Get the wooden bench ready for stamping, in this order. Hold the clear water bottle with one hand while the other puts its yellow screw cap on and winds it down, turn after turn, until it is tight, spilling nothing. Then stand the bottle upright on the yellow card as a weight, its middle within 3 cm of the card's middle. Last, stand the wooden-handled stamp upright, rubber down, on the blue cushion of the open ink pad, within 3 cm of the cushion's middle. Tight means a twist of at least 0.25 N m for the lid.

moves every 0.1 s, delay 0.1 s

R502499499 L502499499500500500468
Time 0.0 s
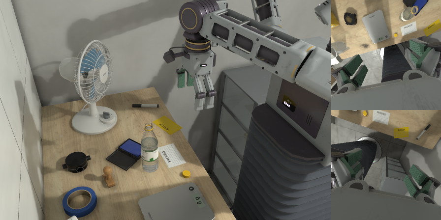C535 R541606516500600499468501595112e601569594 L518614429501600500468500595112e593574364

R496501497499500502500 L502504502500497500500
R487504495499500505500 L502512505500493500500
R476509492498500508500 L502523509500489500500
R467513489496500511500 L502531513500486500500
R461517486495499513500e488498496 L501537516500485501500e493505504
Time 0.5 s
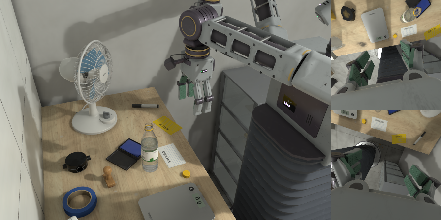C535 R533609514492600497468501595112e599569594 L519621432501600500457500590080e592575364

R456520484495499515500 L502542518500485501500e491506506
R454523483494498516500 L503545518501485500500e490507506
R455525483494497517500 L503547517501485500500
R456527483493495517500 L502547516501485501500
R457529482493494517500 L502548516500485501500
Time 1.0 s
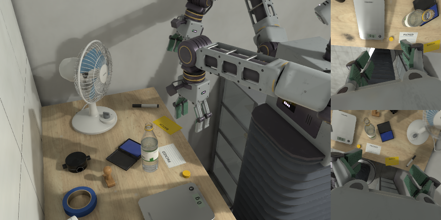C535 R509621506467594488465500594112e591568592 L519645442501600500434501575080e587578367

R460531482492493517500 L502547514500485500500e486510511
R463534482492491517500 L502548512500485500500e486511512
R467536482492489516500 L502548511501485501500e486513511
R473538483492487514500 L503549510501485501500e486515511
R479537485491486513500e479518504 L502548507500485501500e486515512
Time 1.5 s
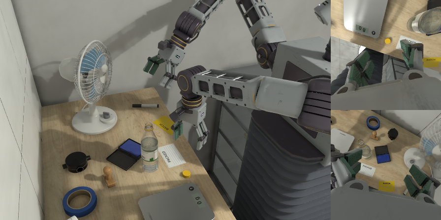C535 R488640497447579470451500587112e581573592 L519671449501600500416500554080e580584373

R484536486491485512500e480522506 L502548506500485501500e485517512
R490535487491485511500 L501544504501485501500e487516511
R494535489491484510500 L502538502501485500500
R499531490492484508500 L501527500500486500500
R502528492493485507500e485517502 L501519500500489501500
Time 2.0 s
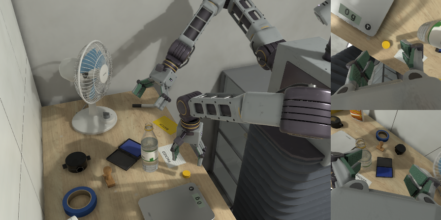C535 R480659491445563445429500571112e571585596 L520695451501600500404501529080e574591379

R502524493493487506500e485494487 L501511499500492501500
R503518495494489504500e484471471 L502505499
R504514496496491503500e485469467 L502501498500498500500
R505510496497492502500e486483477
R505511497497493502500
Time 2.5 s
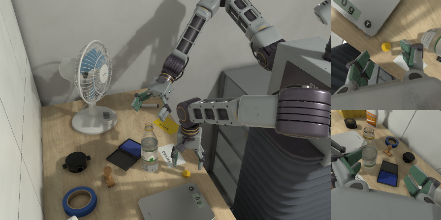C535 R480670488453552429416500555112e564581589 L520700451500600500402500519080e572593381

R505513497496490502500 L501498501
R507520497494486503500
R510523495493483503500
R511523495493482502500
R512520496493483502500
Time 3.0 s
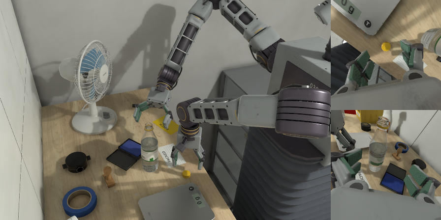C535 R483680486469543415406500534112e555583583 L519700452500600500402500519080e572593381

R511516497494485501500
R509512498495488501500
R507508498496490501500
R506505499498494500500
R503501500
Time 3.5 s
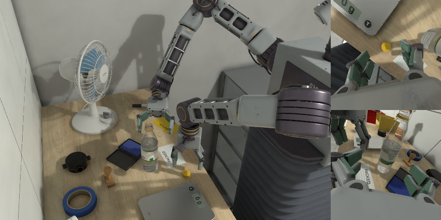C535 R487688485490534407401500511112e545590577 L520700451500600500402500519080e572593381

R502499499500499500500
hold
hold
hold
hold
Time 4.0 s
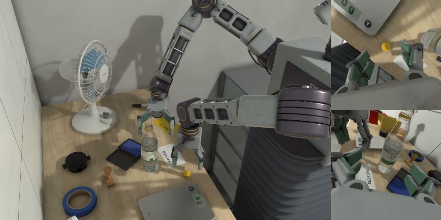C535 R487689485492534406400500509112e544591576 L520700451500600500402500519080e572593381

hold
R502496500 L503498499
L503497499
R502497499
hold
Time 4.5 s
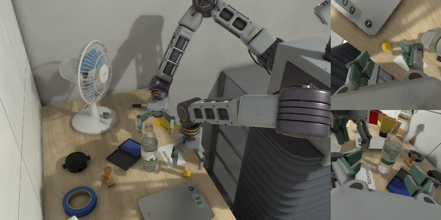C535 R487688485491534406400500509112e545590576 L520699451500600500402500519080e572593381

hold
R498503494 L501505499500500500472
R494507487 L500513499
R492508479 L500520498
R493506472e487519494 L499522499
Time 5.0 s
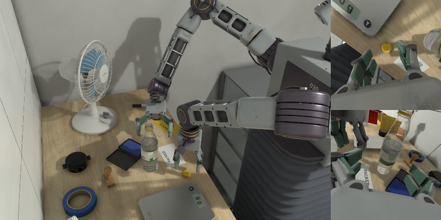C535 R486690481492534406400500509112e542592575 L520703451500600499402501519056e572594381

R495503469e488518494 L500520499
R497501469500501501482e487513488 L501516500
R499499472 L501509500
R500499476 L502506499501500501460
R500499483 L502502499501500501460
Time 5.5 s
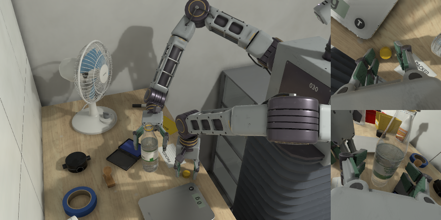C535 R482692466491534406400500509093e536598570 L519712451500600500402500519052e569599383

R501498488 L501499499500500500460
R501498494 L501498500500500500468
hold
hold
R502498499500500500460
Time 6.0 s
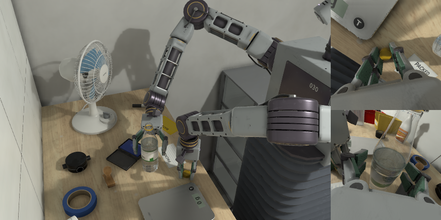C535 R482693462491534406400500510094e534599567 L519713451500600500402500519029e569600383

R502498499500500500460
R501498499500500500460
R501498500500500500460
R501499500500500500460
R502499500500500500490
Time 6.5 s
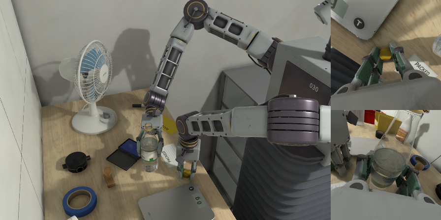C535 R482692462491534406400500510061e534599567 L519713451500600500402500519029e569600383

R502499500500500500490
R501499500500500500490 L501499499
hold
hold
hold
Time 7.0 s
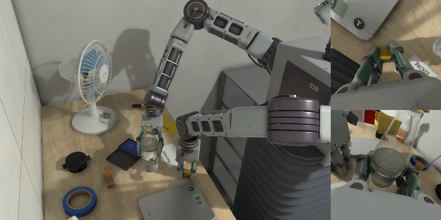C535 R482692462491534406400500510061e534599567 L519713451500600500402500519029e569600383

hold
hold
L502492499500489500500
L503485498500477500500
L504477498500467500500e507481503
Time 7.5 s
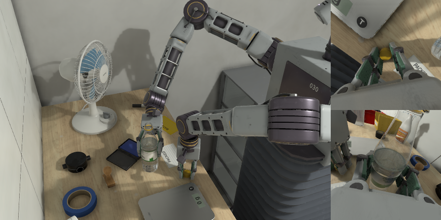C535 R482692462491534406400500510061e534599567 L519711451500600500400500508029e569599383

L505471498500463500500e509476504
L506463497500461500500e513472502
L506456496500460500500
L507454496500460500500
L507452496500460500500
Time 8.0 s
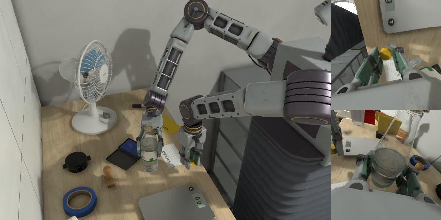C535 R482692462491534406400500510061e534600567 L522694450499600500418499443029e576585383

L507453497500460499500
L506453497501460499500e520472505
L502453499501460500500
L498453501500460500500
L492456504500461499500
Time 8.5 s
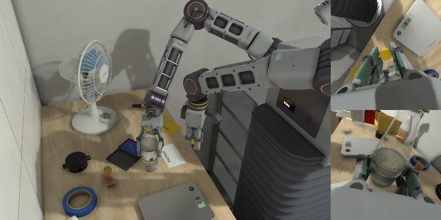C535 R482692462491534406400500510061e534600567 L523669449499600500477500403029e588568385

L484459508500461500500
L475467514500460500500
L469476518500460500500e490502538
L464487521500461500500e484510542
L462494521500461501500
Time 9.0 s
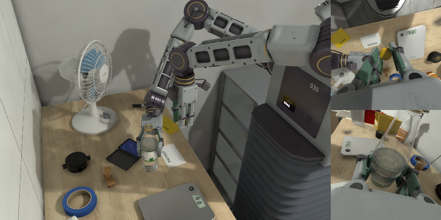C535 R482692462491534406400500510061e534600567 L511652455501600500548499412029e590563398

L462501521500461501500e474528532
L463505521501462502500e469538521
L466508519501462502500e467544513
L469508517501460501500e468548512
L474507514500460501500e473547512
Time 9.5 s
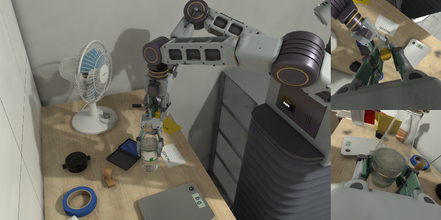C535 R482692462491534406400500510061e534600567 L492654467501600500593499464029e577577413

L480507511500461501500e478544511
L487504507500464501500e485535509
L492502503500469501500e491524509
L497500500500482501500
hold
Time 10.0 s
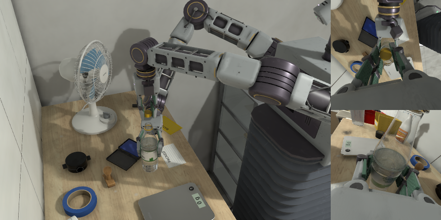C535 R482692462491534406400500510061e534600567 L482657472500600500597500526029e568594417

L502499500500499500500
hold
hold
hold
hold
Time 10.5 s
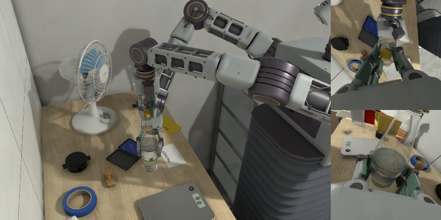C535 R482692462491534406400500510061e534600567 L482657472500600500596500528029e568595418

hold
L503498498
hold
hold
hold
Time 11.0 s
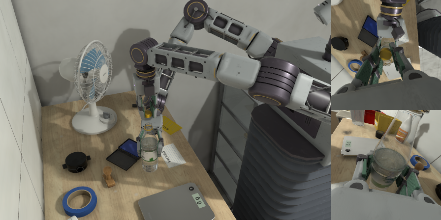C535 R482692462491534406400500510061e534600567 L483657472500600500596500528029e568595417

L503499493
L504499488
L504499483
L504500481
L503501482
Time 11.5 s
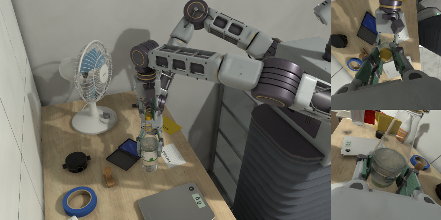C535 R482692462491534406400500510061e534600567 L483657467500600500596500528029e568593413

L503501486
L503502490
L503503493
L502503496
L502503498
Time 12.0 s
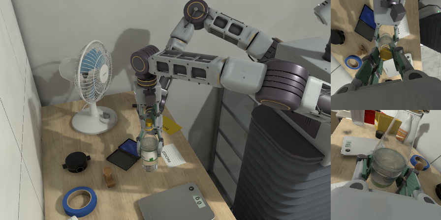C535 R482692462491534406400500510061e534600567 L484659461500600500596500528029e569591407

L501503499
L502503500
L502503500
hold
L501503499
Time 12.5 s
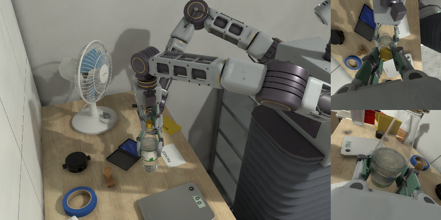C535 R482692462491534406400500510061e534600567 L484660461500600500596500528029e569592407

hold
hold
L502502500
L501501499
L500500499
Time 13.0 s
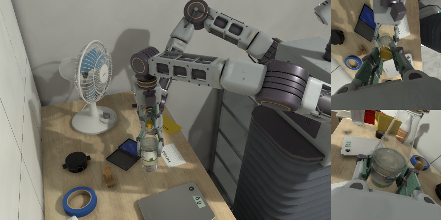C535 R482692462491534406400500510061e534600567 L484660461500600500596500528029e569592407

hold
L501500500
R502499500 L501500501
L502500501
L504501501
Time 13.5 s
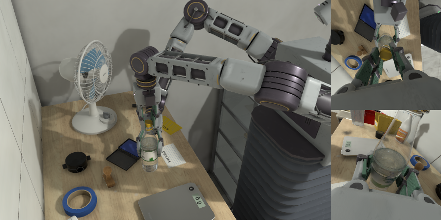C535 R482692462491533406400500510061e534600567 L483660461501600500596499528029e568592408

L504501500
L504500499
L503500497
hold
L501500497
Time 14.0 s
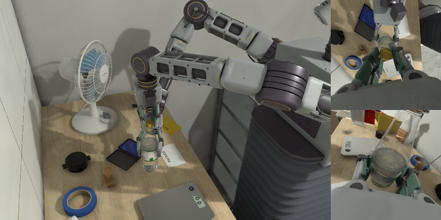C535 R482692462491534406400500510061e534600567 L484660461500600500596500528029e569591407

hold
L500500498
L499500499
L500500500
L503501500
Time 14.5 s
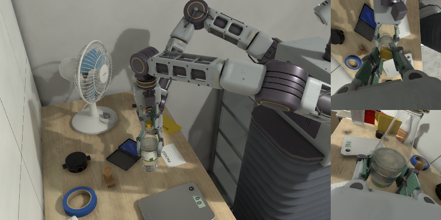C535 R482692462491534406400500510061e534600567 L483660461501600500596499528029e568592407

L504502500
L503503500
hold
hold
L503502500
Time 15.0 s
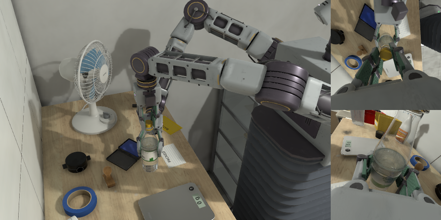C535 R482692462491534406400500510061e534600567 L484660461500600500596500528029e569592407

L502500500
L501500499
L500500499
L500500500
L502500502
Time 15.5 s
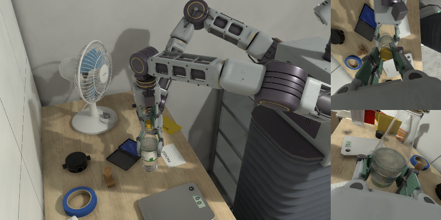C535 R482692462491534406400500510061e534600567 L483660461501600500596499528029e568592407

L504500502
L505500502
L505500500
L505500498
L504499496
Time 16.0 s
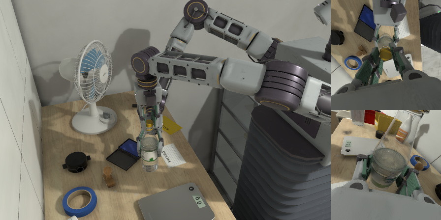C535 R482692462491534406400500510061e534600567 L484660462500600500596500528029e569592407

L503498496
L501498496
L499498496
L498498497
L499499499
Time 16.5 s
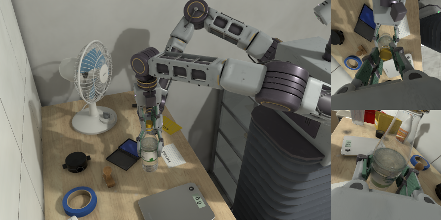C535 R482692462491535407400500510061e534599567 L484660461501600500596499528029e569592406

L501499500
L503499500
L503500499
L502501498
hold
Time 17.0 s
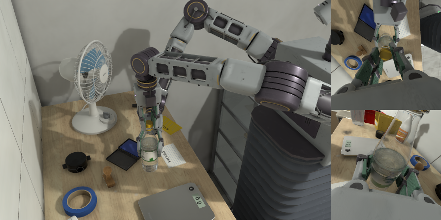C535 R482692462491534406400500510061e534600567 L484660461500600500596500528029e569592407

hold
hold
L502502499
L502504499500503500500
L502503499500519500500e493517495
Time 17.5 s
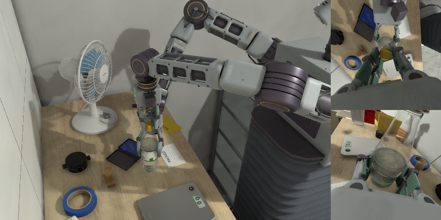C535 R482692462491534406400499509061e534599567 L484661461501600500596499528029e568592407

L502503499500535501500e490527487
L501503498500542500500e491531487
L501503498500543500500
L502502498500543500500
L502502498500543501500
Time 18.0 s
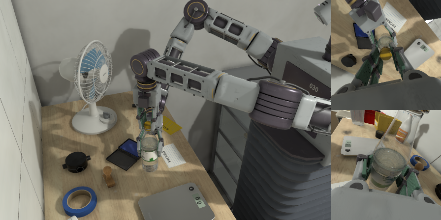C535 R482692462491534406400500510061e534600567 L484661461501600500594499465029e565601402

L502502498500543500500
L502502498500543500500
L502502499500543500500
L502502499499543500500
L502502499499543500500
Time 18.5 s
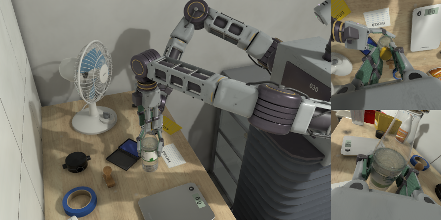C535 R482692462491534406400499510061e534600567 L484661461500600500543500410029e565603400

L502502498500542500500
L502502498500543500500
L503502498500543500500
L503502498499543500500
L502502498499543500500
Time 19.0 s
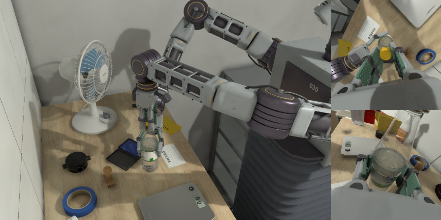C535 R482692462491534406400499510061e534600567 L484662461500600500469500405029e564605400

L502502498499543500500
L502501498499543500500
L502501498499543500500
L502501497499543500500
L502501497499543500500
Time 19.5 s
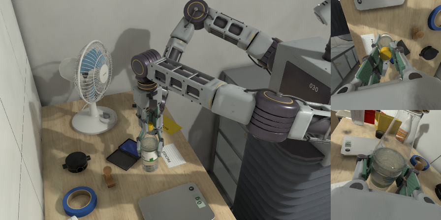C535 R482692462491534406400499510061e534600567 L484662462500600500411500454029e564607399

L502501497499542500500
L502501498499542500500
L502501498499543500500
L502501498499543500500
L502501497499542500500
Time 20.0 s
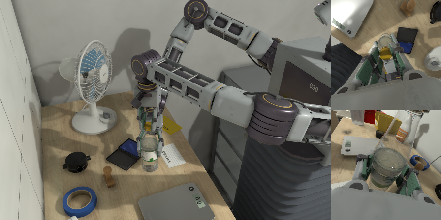C535 R482692462491534406400499510061e534600567 L484662462500600501404500528029e563609399

L502501497499543500500
L502500497499543500500
L502500498499543500500
L502500498499542500500
L502500498499540500500
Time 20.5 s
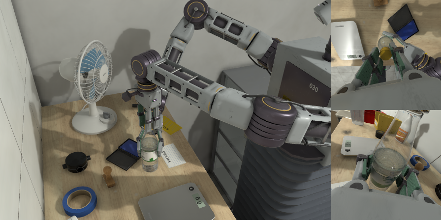C535 R482692462491534406400500510061e534599567 L484662461500600501450499586029e563611398

L502500498499536500500
L502500498499527500500
L502500498499515500500
hold
hold
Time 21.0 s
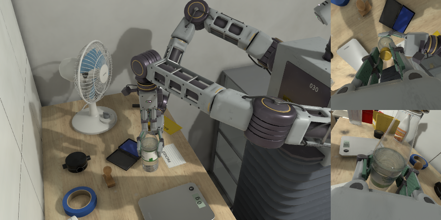C535 R482692462488534407401500513061e535600569 L484662461500600500489500599029e563612399

L502500498500504500531
hold
hold
hold
hold
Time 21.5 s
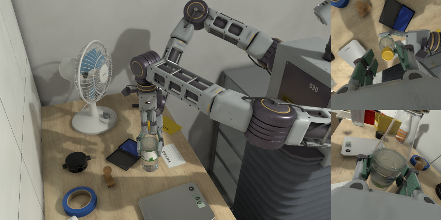C535 R482692462491534406400500510061e534600567 L484663461500600500492500600060e563612398

hold
L502497500
L502489499
L501478498
L499467494501500503500
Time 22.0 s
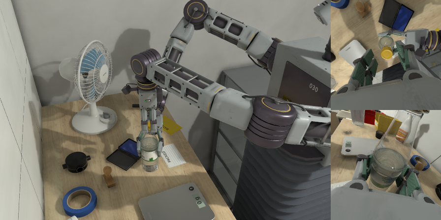C535 R482692462491533406400500509061e534600567 L484660461500600500492500600060e563611399

R501498500 L496463489502501506500
R501493500 L488474475503502508500
R502486502 L480494463504502509525
R504478507 L476516458505502510500
R505475516 L477531463505502511500
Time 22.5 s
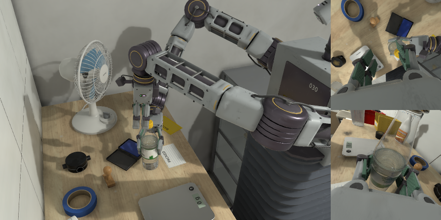C535 R482690463491534406400500510061e535598568 L477650450488599505495494600068e565606391

R508476527 L477541472504502511500
R511479536 L476544482504502511500
R513484546 L475546491504502511500e498527494
R514488552e524486520 L475547497504502511500e497527499
R514492555 L477542501505502511500
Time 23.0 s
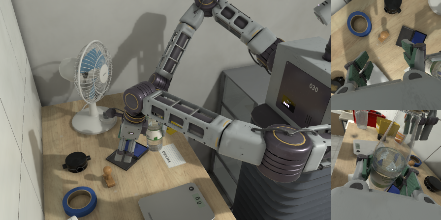C535 R487681481490534406401500510061e547590578 L463673439471595514501486599085e566618378

R515495555 L481536503505502511500
R516498555 L486526504504501511500
R516500554e517493510 L492518505504501509500
R515504551e511496506 L497509503
R513508547e507500505 L500502500501500502500
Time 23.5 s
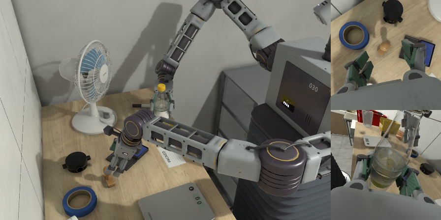C535 R495680510490534406401500510061e560584588 L454688441456587522506479598085e566629377

R511512540
R509515532 L501499500500500501500
R507517521
R505517513
R504512506
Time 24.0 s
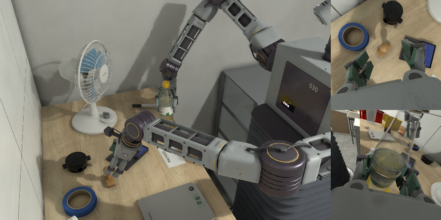C535 R499689527491534406400500510061e563586592 L454689441455587522507479598085e566630377

R503507502
hold
hold
L502498499
R501499499
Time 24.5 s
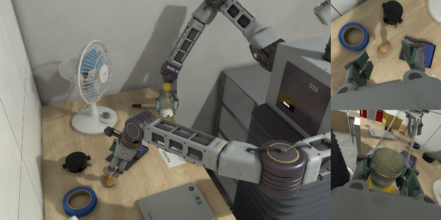C535 R500692528491534406400500510061e562590593 L454689441455587522507479598085e566630376

hold
hold
hold
hold
L501498500
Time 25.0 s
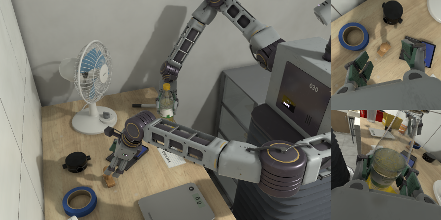C535 R500692528491534406400500510061e562590593 L454689441455587522507479598085e566630376

hold
hold
hold
R502500499500500500537
hold
hold
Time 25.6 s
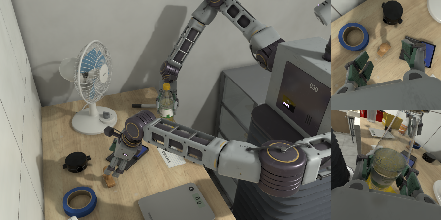C535 R500692528491534406400500510064e562590593 L454689441455587522507479598085e566630377

R501498499
hold
hold
R502498504 L500501500
R503497512 L496507500
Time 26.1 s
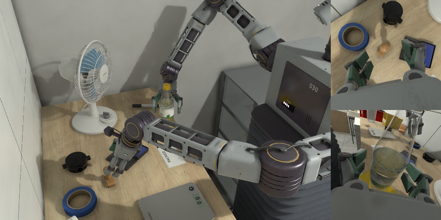C535 R500693528491534406400500510098e562590593 L454689441455587522507479598085e566630377

R503496522 L493515502500500500473
R503494531e501496499 L490521504
R504490537 L490521504
R505485542 L491519503
R505480540 L494514502
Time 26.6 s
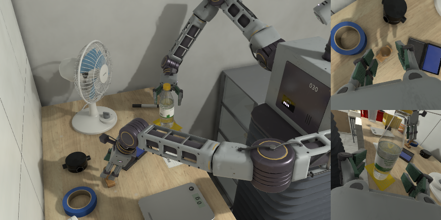C535 R501690543491534406400500510098e564587593 L449698443456587522507479597058e564635384

R505478535 L496510502
R504479526 L498504501500500501460
R503483518e500494496 L500501500500500500460
R502487511e498497496 L502499499500500500460
R501493505e498501499 L502498499500500500460
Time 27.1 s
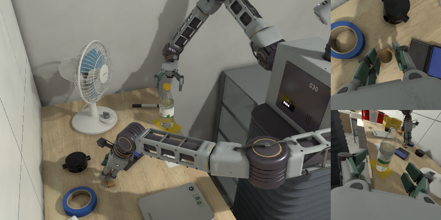C535 R503681559491534406400500510098e567582592 L446703444456587522507479597034e563638390

R502497501500500500500e499503501 L502498499500500500490
L502498500500500500490
L503498500500500501490
hold
hold
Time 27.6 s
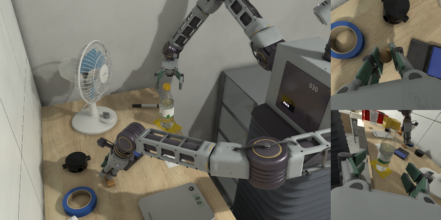C535 R503680560491534406400500510098e568581591 L447703444455586522507479597027e563638389

hold
hold
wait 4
L502491500500498500500
L503484502500496500500
L505477506500495500500
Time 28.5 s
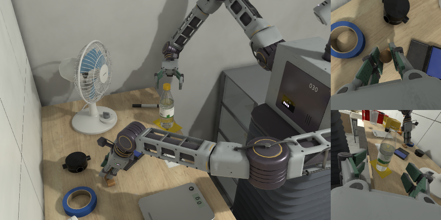C535 R503680559491534406400500510098e568581591 L446701444455587521505479598027e563637389

L508475512500495500500
L512475520500495500500
L516479528500495500500
L519485537500494500500
L521490543500494500500
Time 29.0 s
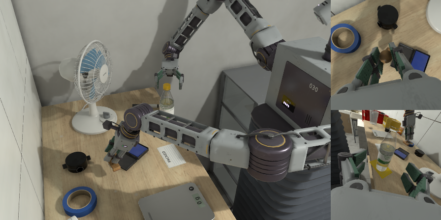C535 R503680559491534406400500510098e568581591 L452690454453586517496479598027e563630388

L523495546500495500500
L523499544500495500500
L521503541500494500500
L519506538501494500500
R501498499 L516511531501495500500
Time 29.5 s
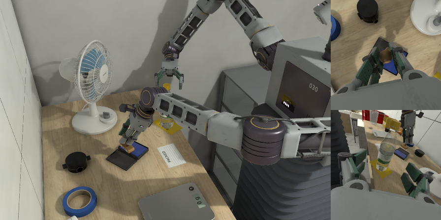C535 R503680560491534406400500510098e568581591 L462690477451587511485479597027e561626398

L513515523500495500500
L509516514500495500500
L506515508500496500500
L504510503
L503506500
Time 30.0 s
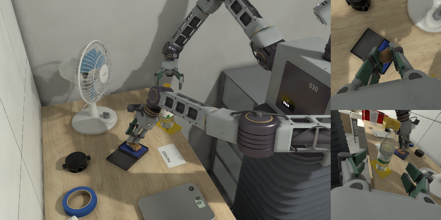C535 R503680559491534406400500510098e568581591 L467698487451587507477479595027e561629408

hold
L502501499500500500500
hold
hold
L502501500500500500533
hold
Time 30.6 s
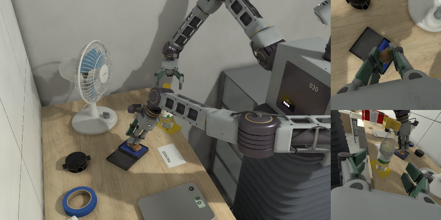C535 R503680559491534406400500510098e568581591 L467699487451587508477479595027e561630408

L501500499
hold
hold
hold
L504495499
L507489499
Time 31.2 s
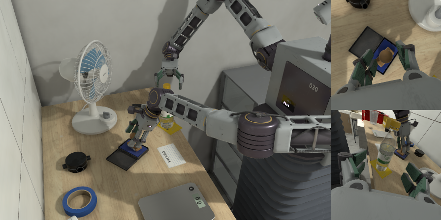C535 R503680559491534406400500510098e568581591 L467700487451587508477479595060e561630408

L510482499
L514476498
L517469498
L520463500
L520462500
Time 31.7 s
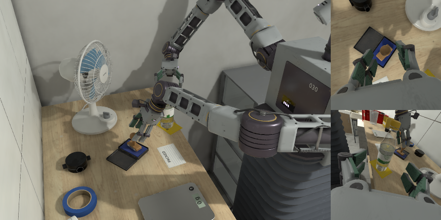C535 R503680559491534406400500510098e568581591 L472691486450586508477479595060e561624403

L518466501
L514471501
L511478501
L507486500
L504493500
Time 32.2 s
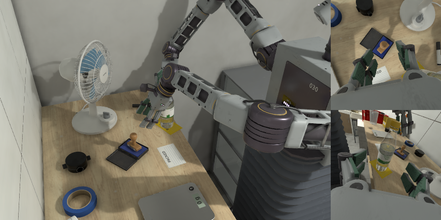C535 R503680559491534406400500510098e568581591 L480675487450586508477479595060e562615398

hold
hold
hold
hold
hold
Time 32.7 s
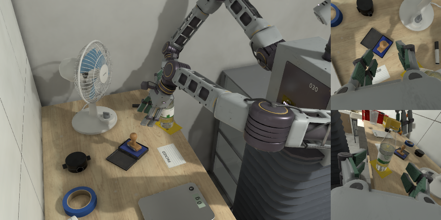C535 R503680559491534406400500510098e568581591 L480673487451587508477479595060e562614398

hold
hold
hold
hold
hold
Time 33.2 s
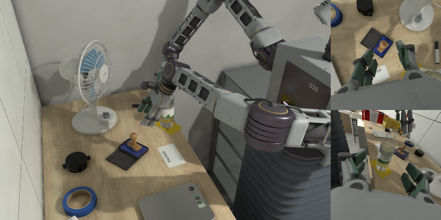C535 R503680559491534406400500510098e568581591 L480673487451587508477479595060e562614398

done
